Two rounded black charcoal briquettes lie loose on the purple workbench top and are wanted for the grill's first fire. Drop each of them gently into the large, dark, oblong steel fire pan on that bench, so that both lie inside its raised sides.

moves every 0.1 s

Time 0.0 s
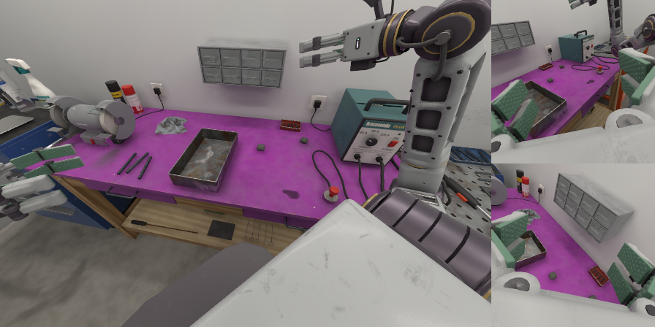C544 R544521374447529580583497556112e615596314 L420553301586508550551480416112e395625212

R500498498 L500499498
R502504502499502500500
R505512508497506500500
R509522515496509500500
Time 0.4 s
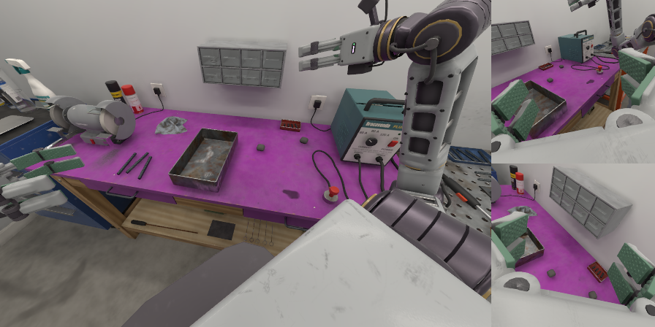C544 R546525377452531582586498551112e615597313 L420554301586508550551480416112e395625211

R512529521494512500493
R515536525492515501500
R516539527492517501493
R516541527492517500500
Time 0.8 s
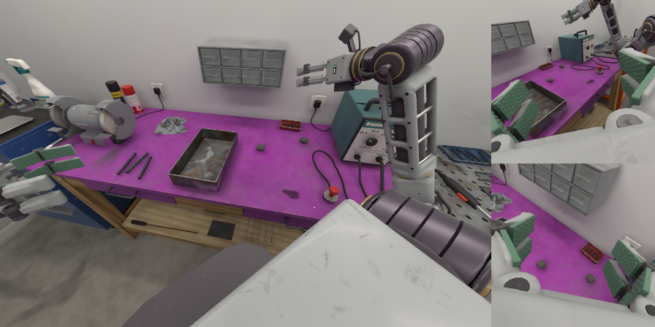C544 R552542389470540587595504531099e615602307 L420554301586508550551480416112e395625211

R516542526491517500495
R516542526491517500500
R516543527491517500494
R516543526492517500500e507489499
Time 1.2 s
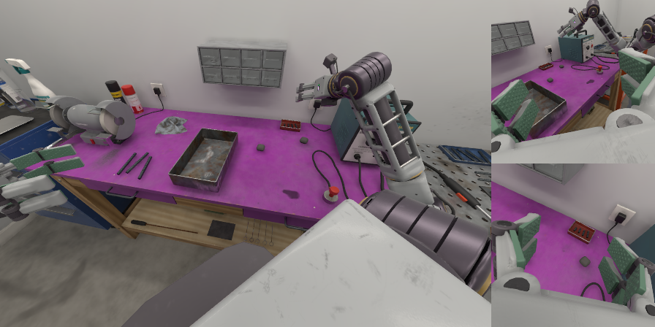C544 R559561402492552585600507505089e617602304 L420553301586508550551480416112e395625211

R516543525492518500495
R515543525492518500500
R515543525491517500495
R515543524491517500500
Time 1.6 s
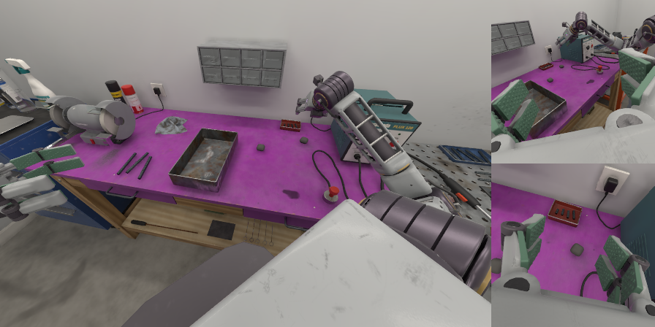C544 R566581413513563577598506479080e619597306 L420553301586508550551480416112e395625211

R515543524492517501500
R513540522493516501500
R512537520493514500500e500478520
R510531517493513500500e499478520
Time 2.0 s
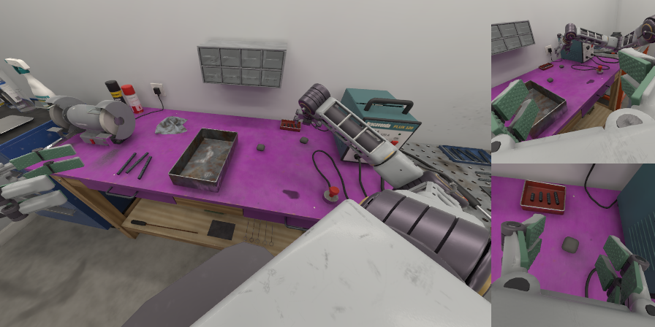C544 R572599423529571564590503457080e619590313 L420553301586508550551480416112e395625211

R509526514494511500500e497481519
R507520511496508500500
R505516508497506500500e498484513
R503509504498504501500e500484509
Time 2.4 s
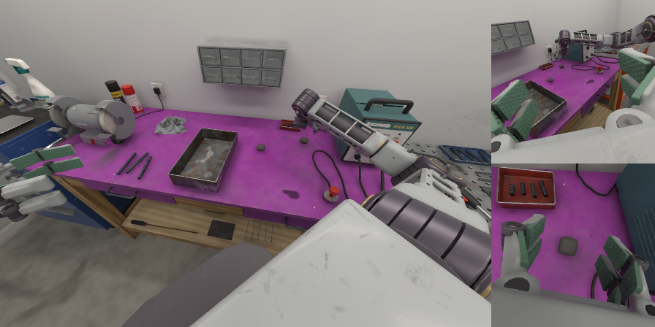C544 R575608428537574556584499446080e618583319 L420553301586508550551480416112e395625211

hold
hold
R500497498501500500500
hold
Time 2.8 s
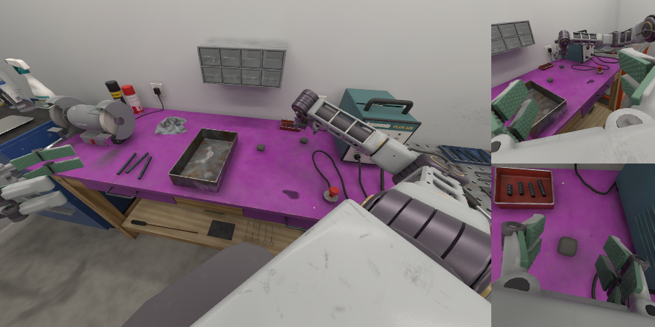C544 R575609428536575556584500445080e618581320 L420554301586508550551480416112e395625211

hold
R501504500
R504514502500499500496
R506523505
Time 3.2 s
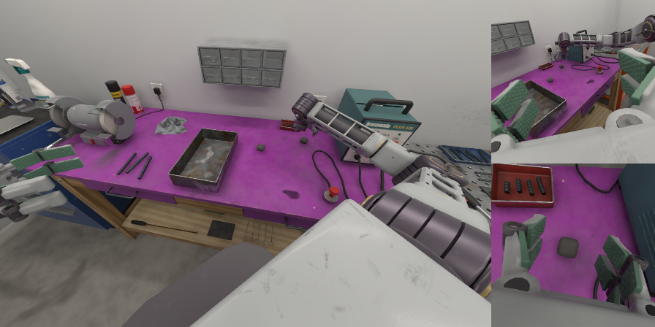C544 R576613430536575556584500446076e618582320 L420554301586508550551480416112e395625211

R507528507500500500492
R507527507
R506523505500499500497
R504517504
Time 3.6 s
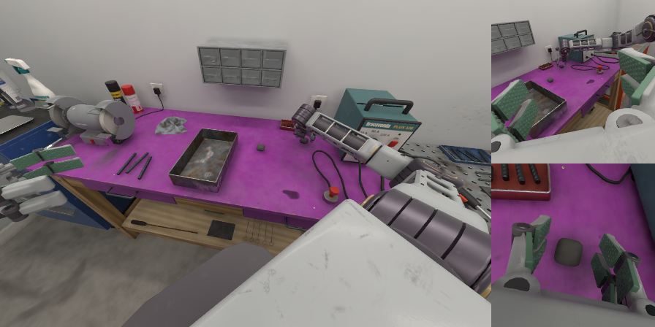C544 R579624433536575555584500446068e617585319 L420554301586508550551480416112e395625211

R503512503e499496504
R502507501e500494504
Re500497502
hold
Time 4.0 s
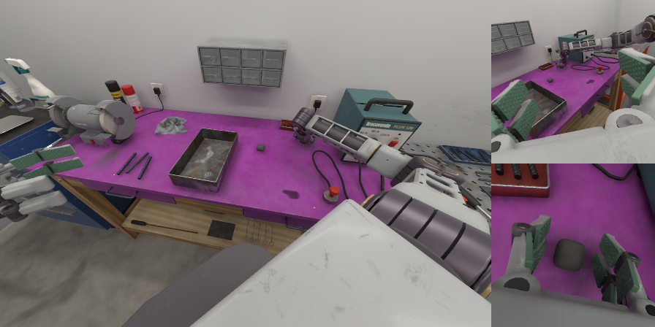C544 R579628434536575556584500446068e617583320 L420554301586508550551480416112e395625211

R500498498500500500462
R500498498
hold
hold
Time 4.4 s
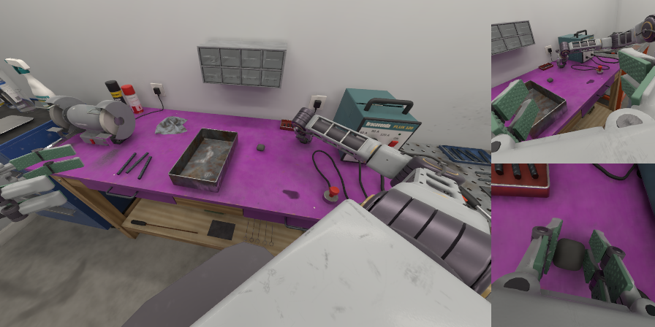C544 R579628434536575556584500446040e617583320 L420554301586508550551480416112e395625211

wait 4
R500497498
R500496497
hold
hold
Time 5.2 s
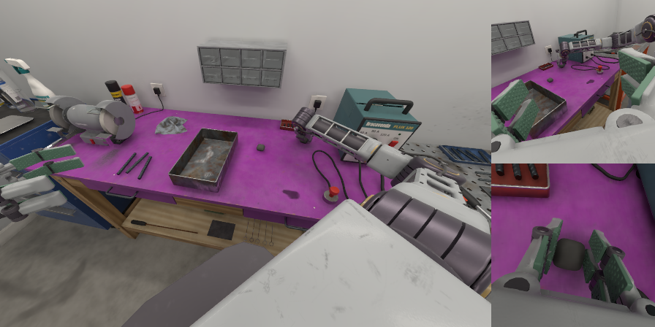C544 R579628434536575556584500446040e617583320 L420554301586508550551480416112e395625211

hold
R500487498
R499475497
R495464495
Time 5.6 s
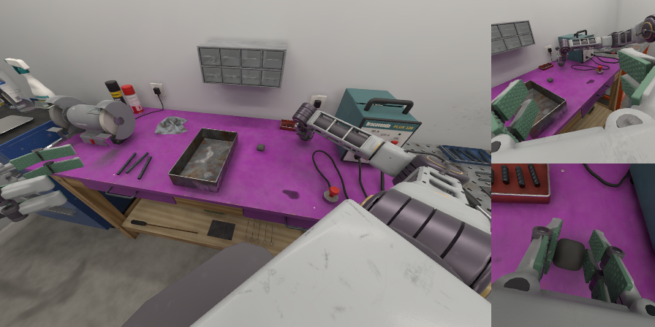C544 R579622433536575556584500446040e618582320 L420554301586508550551480416112e395625211

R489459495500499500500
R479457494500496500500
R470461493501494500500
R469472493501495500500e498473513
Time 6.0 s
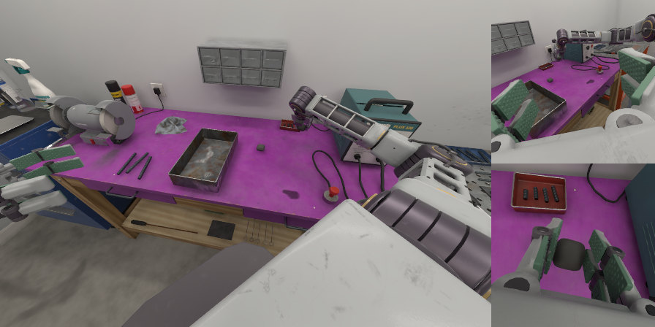C544 R568605431532575558587500451040e618576323 L420554301586508550551480416112e395625211

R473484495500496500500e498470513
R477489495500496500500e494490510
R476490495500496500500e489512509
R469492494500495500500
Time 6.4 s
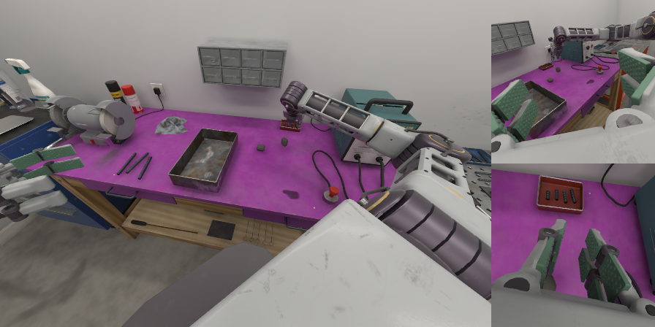C544 R558601430530575560590499456030e615570328 L420554301586508550551480416112e395625211

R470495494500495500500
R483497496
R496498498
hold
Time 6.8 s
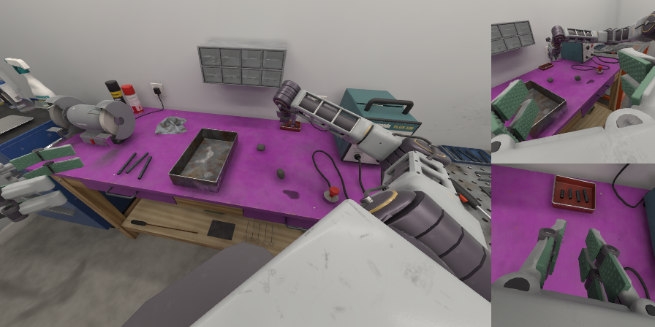C544 R552601429528575561591499459030e612576330 L420554301586508550551480416112e396625211

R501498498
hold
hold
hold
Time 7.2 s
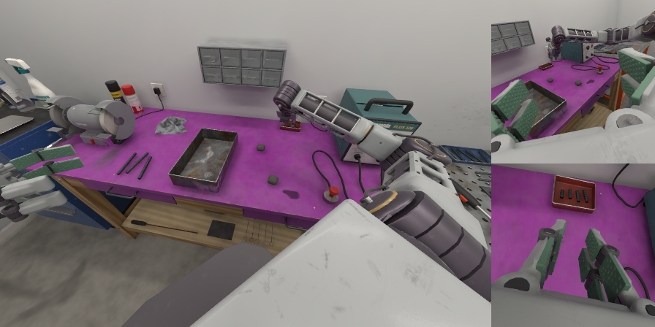C544 R552601429528575561591499459030e611576330 L420554301586508550551480416112e395625211

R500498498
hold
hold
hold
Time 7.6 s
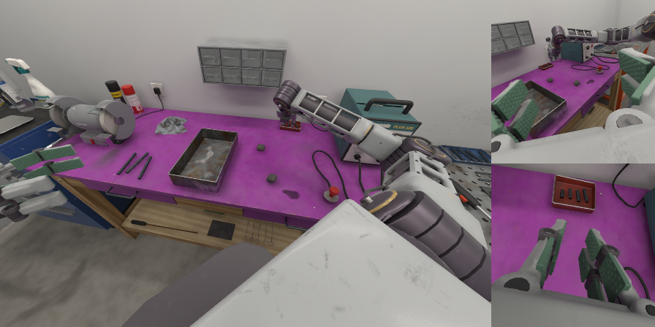C544 R552601429527575561591499459030e611576330 L420554301586508550551480416112e395625211

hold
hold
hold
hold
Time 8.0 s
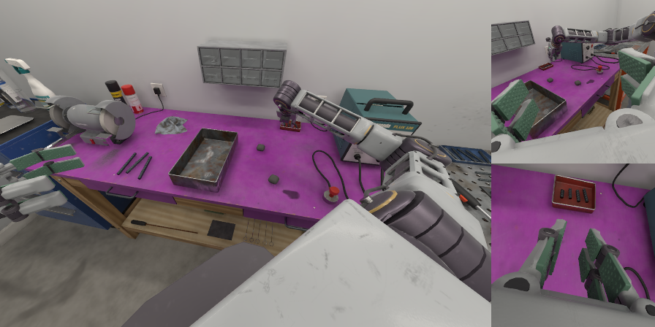C544 R552601429528575561591499459030e611576330 L420554301586508550551480416112e395625211

R498498498
R491497495500499500500
R482496490500498500517
R473495486500497500500
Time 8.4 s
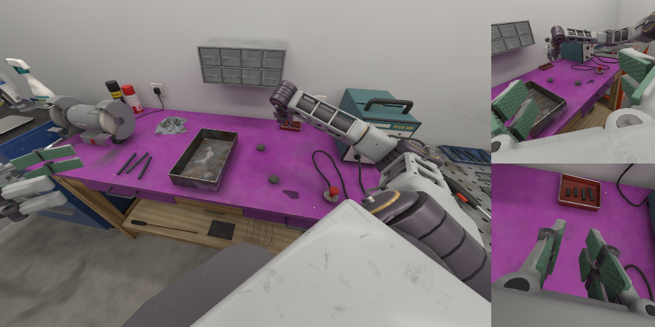C544 R546600426526575561592499461035e610578331 L420554301586508550551480416112e395625211

R466497483500496500534
R462501481500496500500e483510511
R460505481500496501518e482507512
R463506482500496501500e483505511
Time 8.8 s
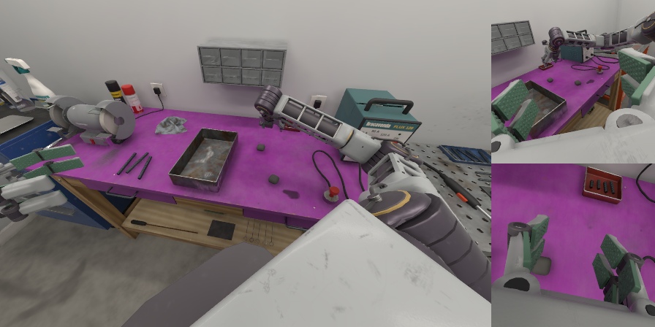C544 R530602419522575562594500467078e603582335 L420554301586508550551480416112e396625211

R468508484499496500507e485506509
R473508486499496500500e485508507
R477509488500497501500e488506506
R482507491500498501500e492500506
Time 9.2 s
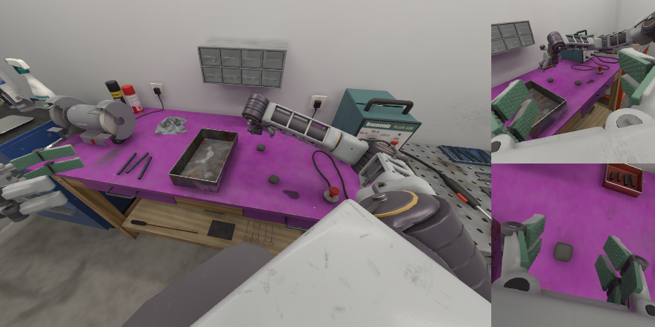C544 R519607413519576562596500471080e598584338 L420554301586508550551480416112e396625211

R487505493e493500505
R493502496500499500500e495502502
hold
hold
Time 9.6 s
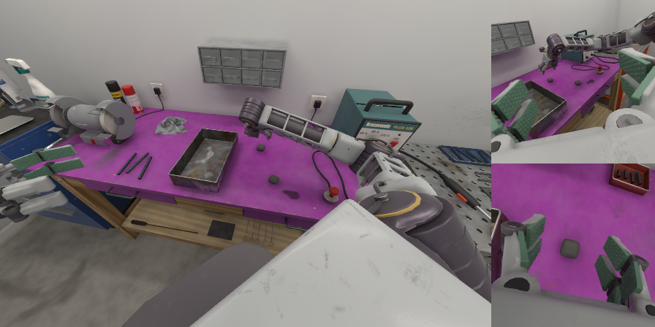C544 R516609412518576563596500472080e597584339 L420554301586508550551480416112e396625211

hold
hold
R503508501
R505520503500500500496
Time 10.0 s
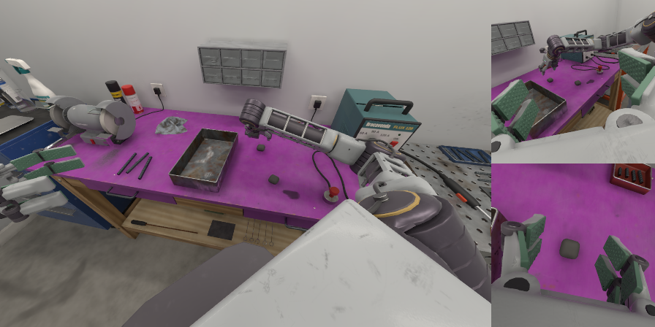C544 R517611413518576562596500472080e597584339 L420554301586508550551480416112e396625211

R507529505
R507532506499500501492
R506529507
R504524506500500500497
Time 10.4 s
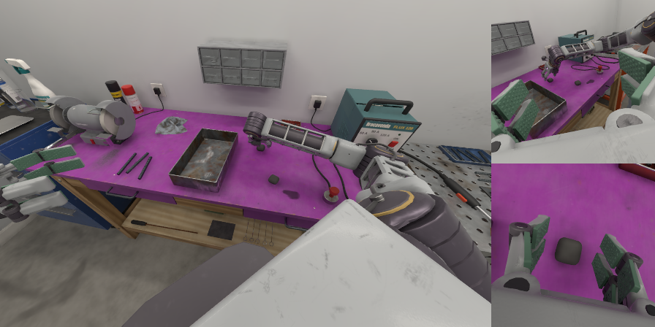C544 R520625416518577562596500472069e599586337 L420554301586508550551480416112e396625211

R502517504
R501511503
R501505501
hold
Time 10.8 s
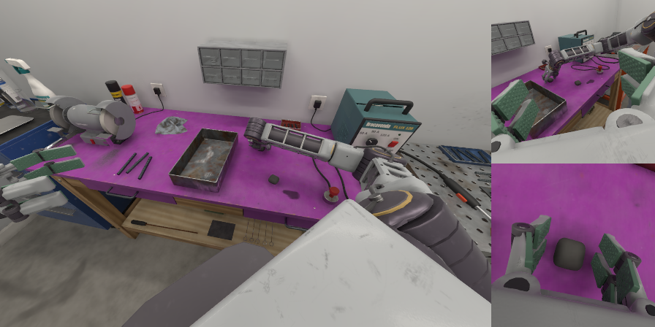C544 R521630418518577562596500472068e599587336 L420554301586508550551480416112e396625211

hold
R500498499500500500462
R500498499
hold
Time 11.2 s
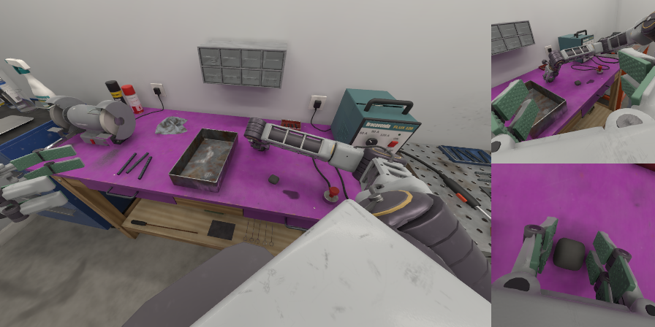C544 R521630418518577562596500472042e599587336 L420554301586508550551480416112e396625211

hold
hold
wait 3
R500488498
R499476498
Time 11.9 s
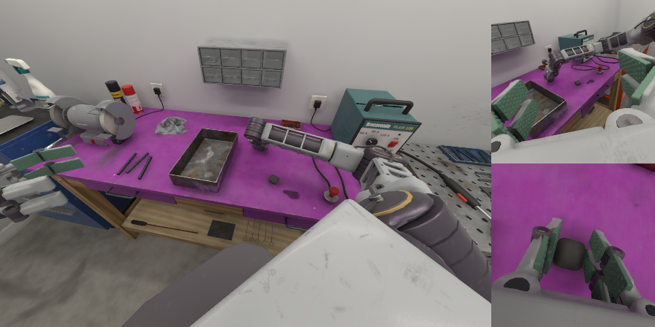C544 R520628418518577562596500472040e599587336 L420554301586508550551480416112e396625211

R496465497500499500500
R491460496500497500500
R482457495501495500500
R473458495501494500500
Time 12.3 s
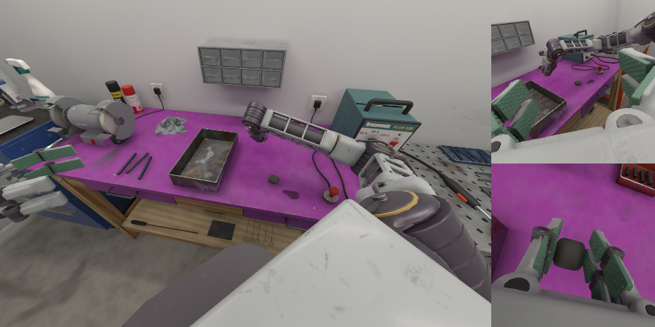C544 R516613417515576563597500476040e597584339 L420554301586508550551480416112e396625211

R463465496501493500500
R454474496501493500500
R450484496501493500500
R448490496502493500500e462497517
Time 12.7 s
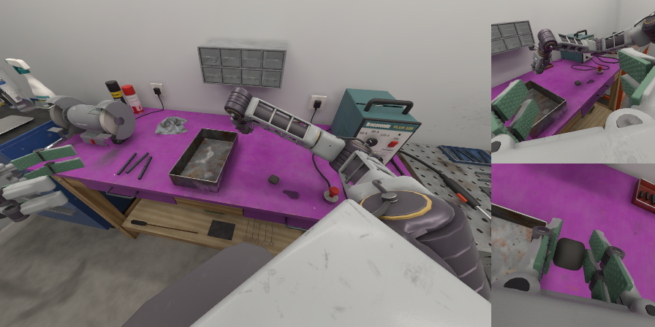C544 R498602416509576564599500486040e582588345 L420554301586508550551480416112e396625211

R449494496502493500500e468484518
R451496496502493500500e470480517
R455500496501493500500e470489512
R460503496500494500500e472494508
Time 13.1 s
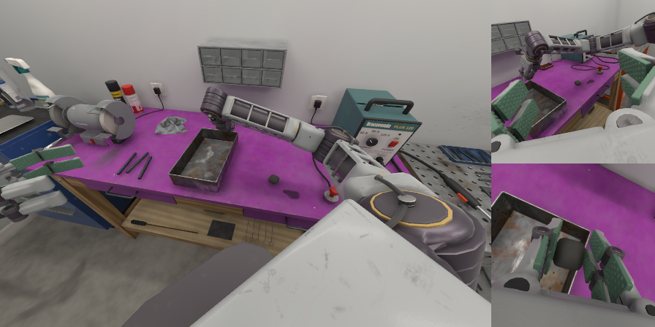C544 R477601414503575566600500495040e569581352 L420553301586508550551480416112e396625211

R467505497500495501500e478493506
R473506498501496501500e482496504
R480507498501496501500
R486506498
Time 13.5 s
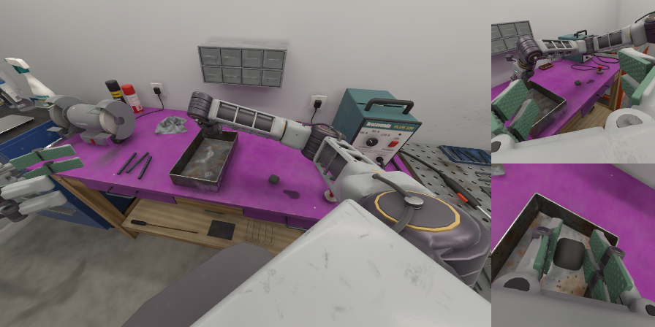C544 R464604414499574567600500502040e561579354 L420553300586508550551480416112e396625211

R493502498500498500500
R498500498500499500500
hold
hold
hold
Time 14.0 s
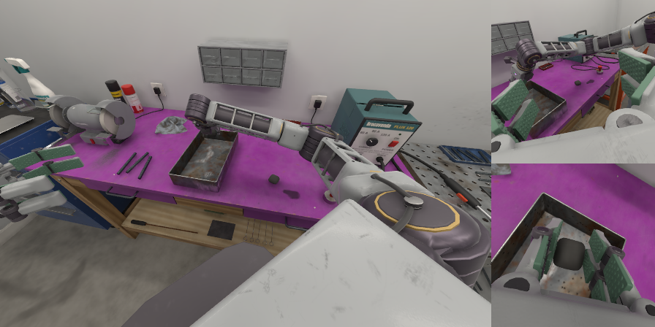C544 R462605413498574567600500503040e559580354 L420553300586508550551480416112e396625211

hold
R501499500
hold
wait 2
R501508500
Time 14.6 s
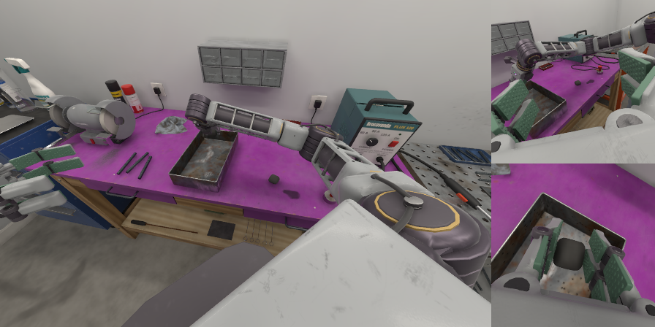C544 R462605414498574567600500503040e559580354 L420553300586508550551480416112e396625211

R501519500
R500528501
R500531501
R500530501
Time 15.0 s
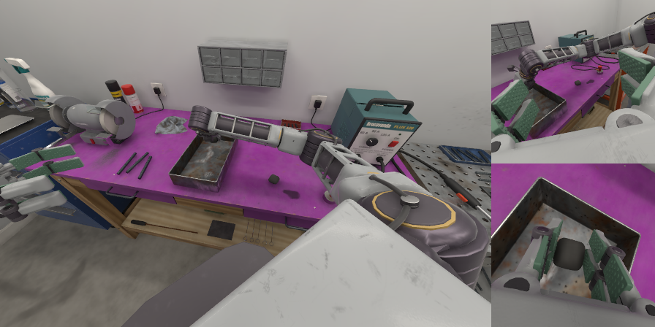C544 R462617414498574567600500503040e560584352 L420553301586508550551480416112e396625211

R500525500
R500519500
R501513500
R501507499
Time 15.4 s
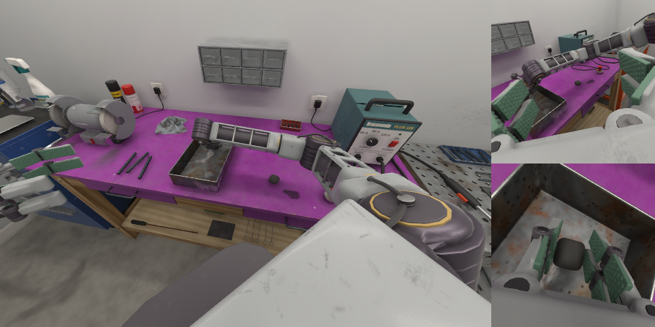C544 R462626415498574567600500503040e560587351 L420553300586508550551480416112e396625211

R500502499500500500526
R500499499
hold
hold
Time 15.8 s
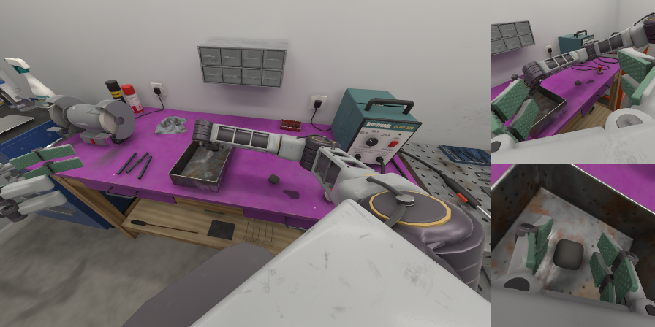C544 R462627415498574567600500503063e560587351 L420553300586508550551480416112e396625211

hold
hold
R501488498
R502475497
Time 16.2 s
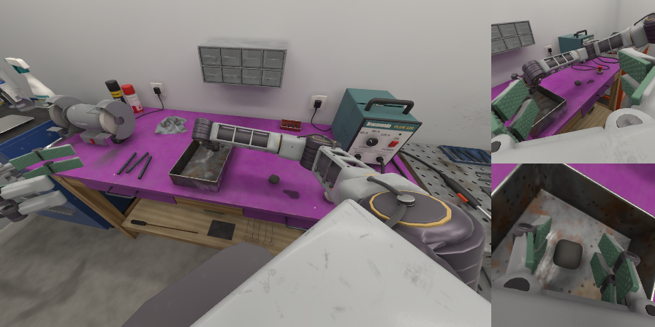C544 R462624414498574567600500503066e560587351 L420553300586508550551480416112e396625211

R504464494500502500500
R509459490499505500500
R516456485499508500500e503477507
R525458480499511500500e511469508
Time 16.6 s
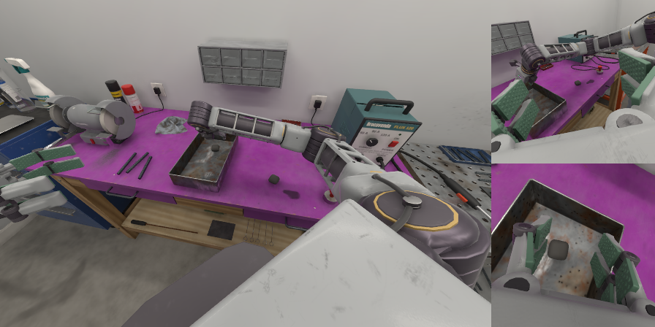C544 R467608410503575566600501495066e562581353 L420554300586508550551480416112e396626211

R534466475499512500500e518468506
R540477470498513500504e524474502
R543486469498513501500e528479498
R545494468497513501507e530483495
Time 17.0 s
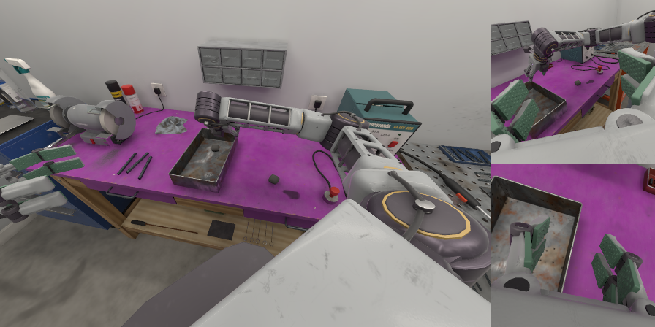C544 R481599399512576564598502479070e573569354 L420554300586508550551480416112e396625211

R546499468497513500500e529490493
R546500467497513500500e528495491
R545500467498513500500
R545500467498513500505
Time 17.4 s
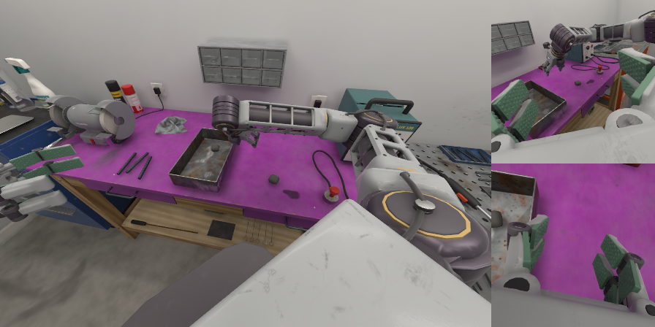C544 R503598384524578558592502460075e587565350 L420553301586508550551480416112e396625211

R545503467497513500500
R544505468497512500500
R540508471498512500500
R535510474498511500500
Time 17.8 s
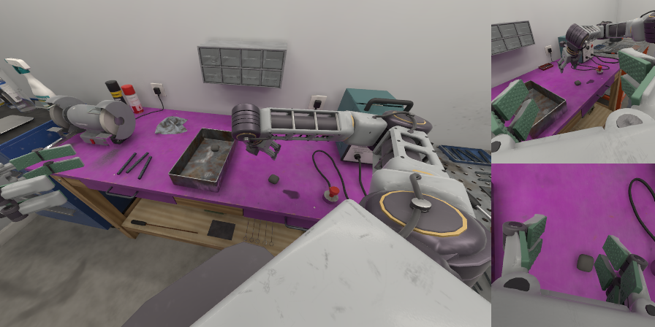C544 R521601371532580551583501445078e600562343 L420553301586508550551480416112e395625211

R529511478498509499500e518491488
R524512482498508499503
R518511486499506500500
R513509489499504500500
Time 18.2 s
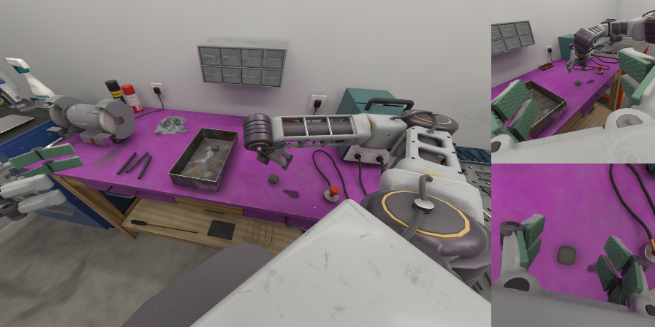C544 R530606364537581546577500437081e608559337 L420553301586508550551480416112e395625212

R507505494499503500500
hold
hold
hold
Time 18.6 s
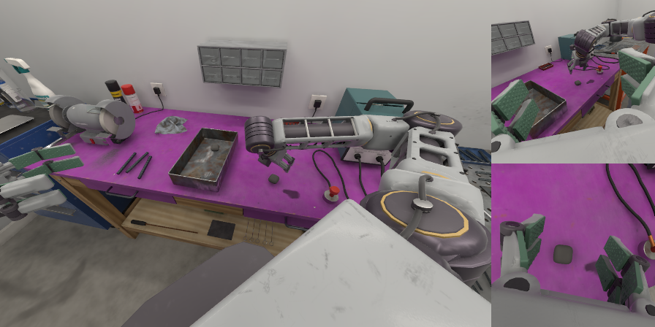C544 R531607363538581545576500435081e609559336 L420553301586508550551480416112e395625212

R500498498
hold
hold
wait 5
R499509499
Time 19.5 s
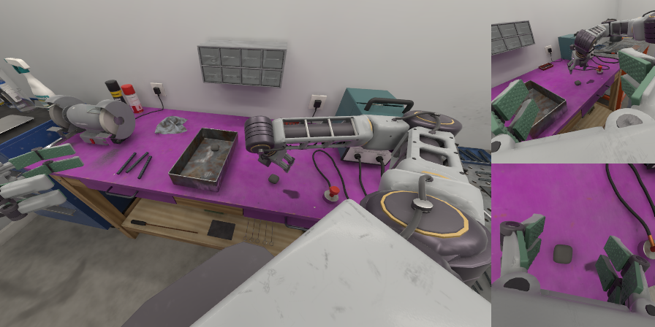C544 R531607363538581545576500435081e609559336 L420553301586508550551480416112e395625211

R499521500500500500495
R499530500
R500533500501499501490
R500530500
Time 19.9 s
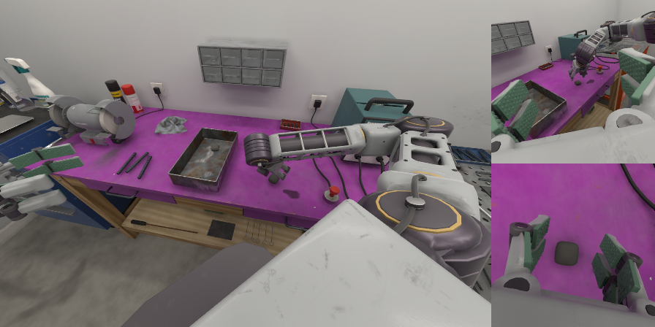C544 R531621364538581545576500436070e608562337 L420553301586508550551480416112e395625211

R500525500500500500497
R500519499500500500500
R500513499
R500506499
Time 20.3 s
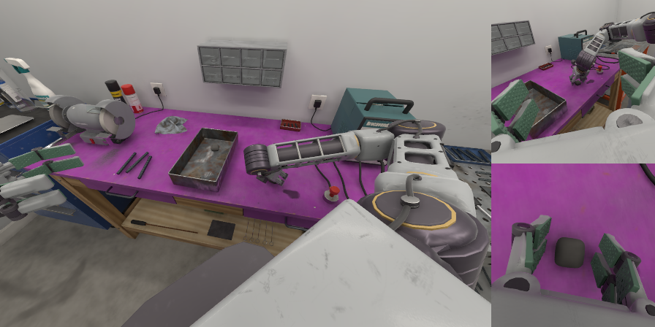C544 R531629364538581545576500436068e607565337 L420553301586508550551480416112e395625211

hold
hold
R500498499500500500462
hold
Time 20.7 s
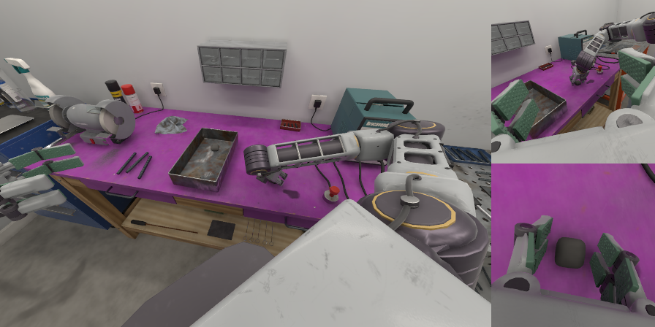C544 R531629364538581545576500436058e607565337 L420553301586508550551480416112e395625211

hold
hold
hold
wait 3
R500487498
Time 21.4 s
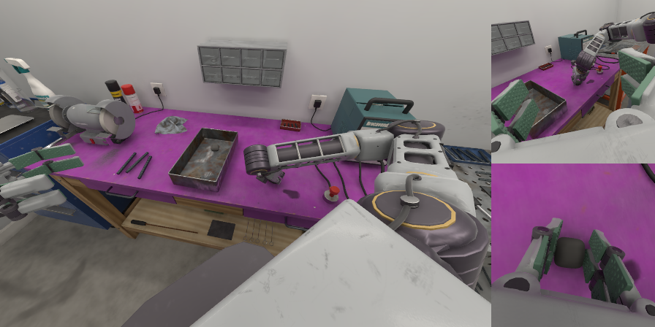C544 R531629364538581545576500436040e607565337 L420553301586508550551480416112e395625211

R499475498
R494464499
R489460501
R486466503500499500500
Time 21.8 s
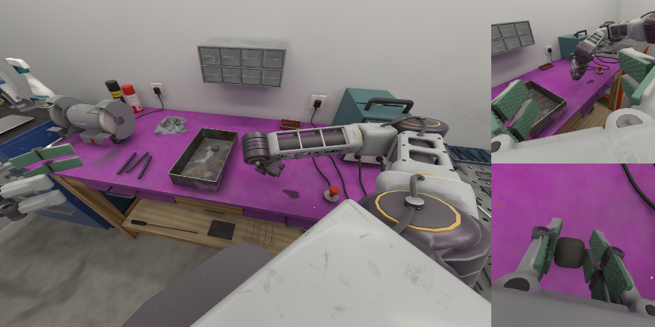C544 R528616364538581545577500436040e606563338 L420553301586508550551480416112e395625212

R485476504500498500500
R484481504501498499500e483497513
R484481504501497499500e483490513
R478481507501494500500e483490513
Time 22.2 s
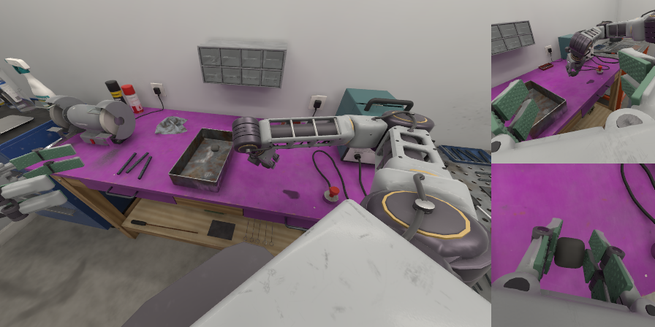C544 R522608367537581547579500438040e600561343 L420554301586508550551480416112e396625211

R467482511501487500500e476494515
R458485514502483500500e473496516
R456489516502481500500e473497514
R456492516502481500500e476499512
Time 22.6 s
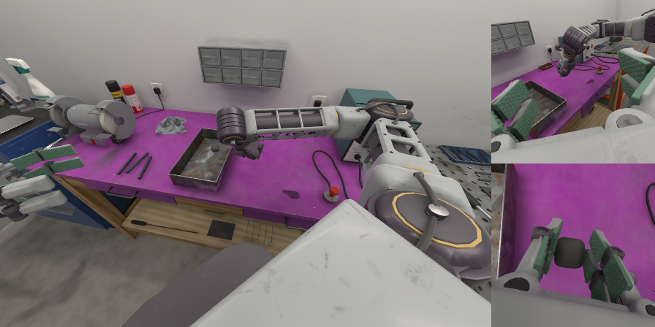C544 R505602373525580555590501457040e590559349 L420554301586508550551480416112e396625211

R456496516502481500500e476500511
R455495516502480500500
R456496516502480500500
R456496516502481501500
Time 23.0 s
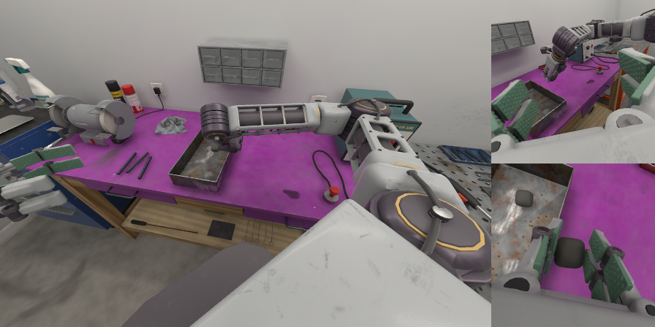C544 R486600380509578561599500485040e580558353 L420553301586508550551480416112e396625211

R456498516502481501500
R456500516502481500500
R457502515502481500500
R462504513502483501500
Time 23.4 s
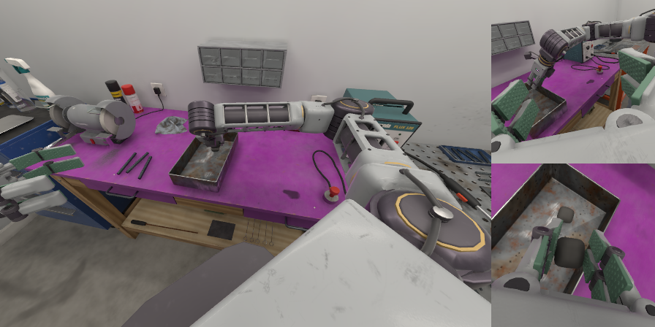C544 R467601388492577563599500512040e571559356 L420553301586508550551480416112e396625211

R469506511501485501500
R476507508501488500500
R481507506501491500500e490500502
R488506503501494501500
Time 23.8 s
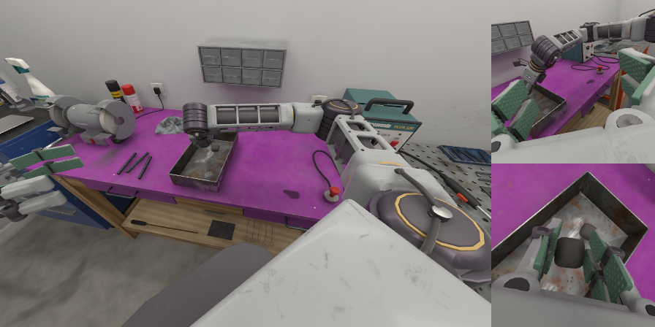C544 R455604392481576562595500530040e566559357 L420553301586508550551480416112e396625211

R496502501
hold
hold
hold
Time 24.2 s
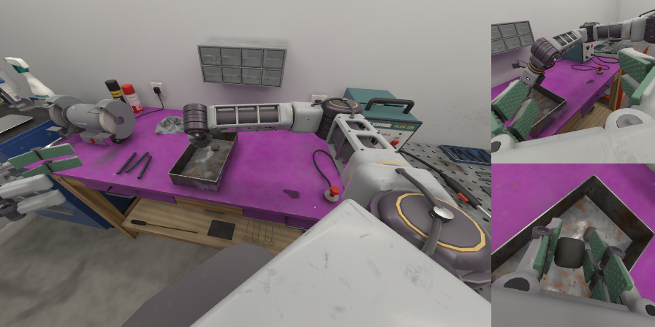C544 R454605392479576562595500532040e566559357 L420553301586508550551480416112e395625211

hold
R500509500
R500520500500500499500
R500528501
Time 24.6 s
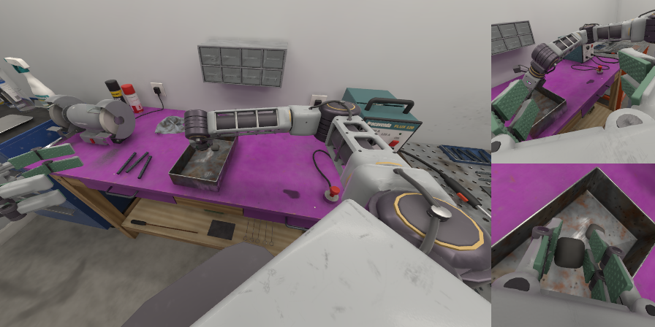C544 R454611393480576562595500532040e565561357 L420553301586508550551480416112e396625211

R499530501
R500529501
R500526500
R500519501
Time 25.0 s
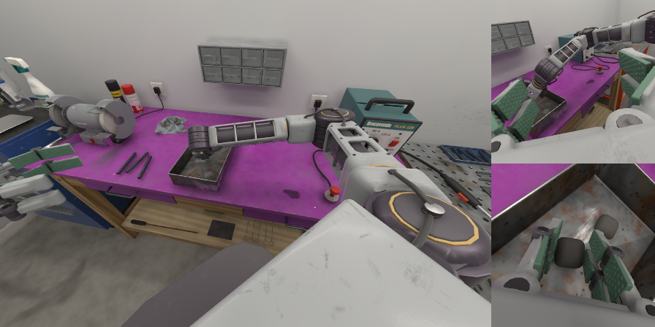C544 R453624393480576562595499532040e564566356 L420553301586508550551480416112e396625211

R500514500
R501507499
R501503499500500500526
hold
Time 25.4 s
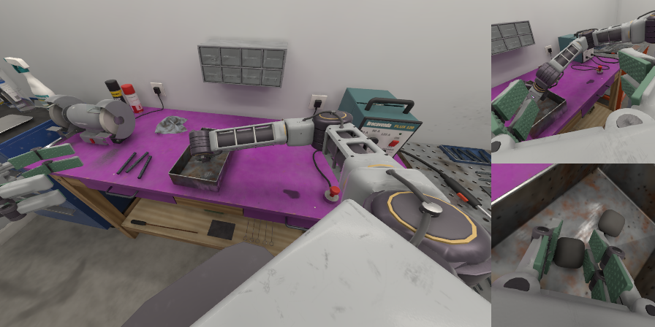C544 R453627394480576562595499532043e564568356 L420553301586508550551480416112e396625211

hold
hold
hold
hold
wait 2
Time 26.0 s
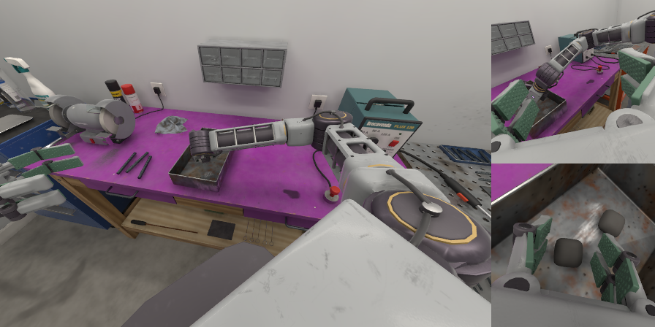C544 R453627394480576562595499532066e564568356 L420553301586508550551480416112e396625211

R501489498
R501478497
R502468495e502488501
R503463494e503485501
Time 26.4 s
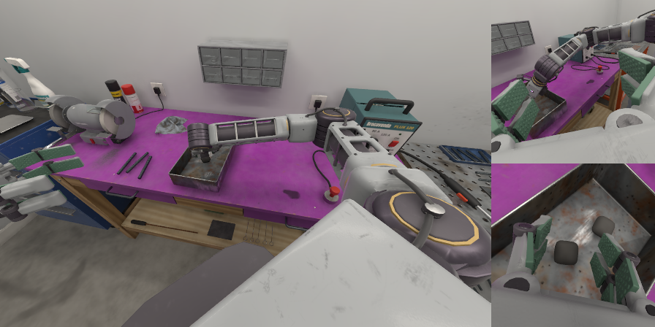C544 R454618392479576562595500532066e565566356 L420554301586508550551480416112e396626211

R503458492e501482502
R504458490500500500506
R504460488
R504463487500500500511
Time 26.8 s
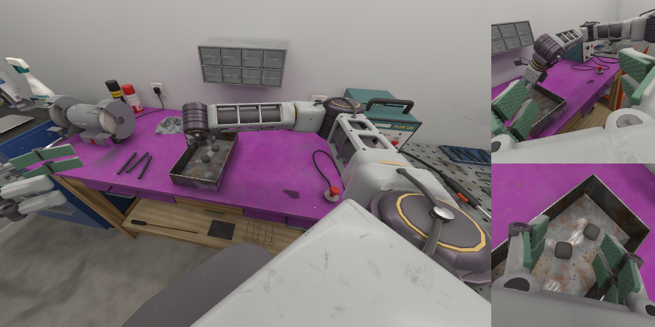C544 R455601388479576562595500532074e567559357 L420553301586508550551480416112e396625211

R505470487
R505475487500500500503
R504480489
R503486491
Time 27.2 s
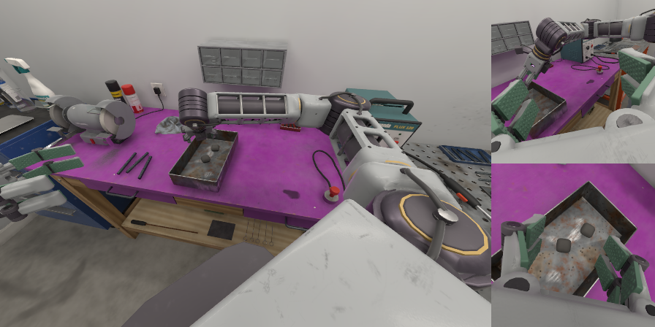C544 R456592384479576562595500532080e568556357 L420553301586508550551480416112e396625211

R501492495
hold
hold
hold
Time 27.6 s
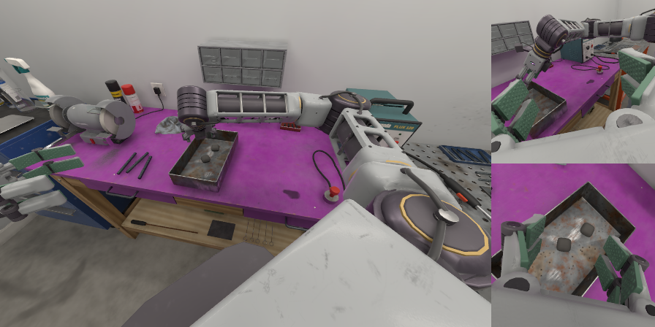C544 R457590383479576562595500532080e568555357 L420553301586508550551480416112e396625211

R501498499
hold
hold
hold
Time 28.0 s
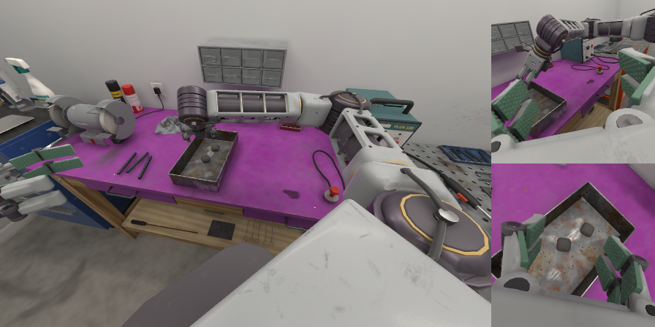C544 R457590383479576562595500532080e568555357 L420553301586508550551480416112e396625211

hold
hold
hold
hold
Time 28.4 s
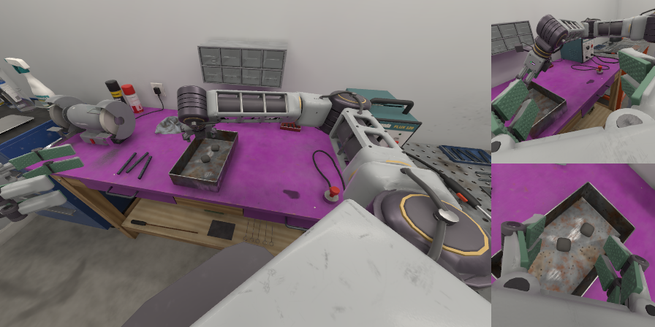C544 R457590383479576562595500532080e568555357 L420553301586508550551480416112e396625211

done
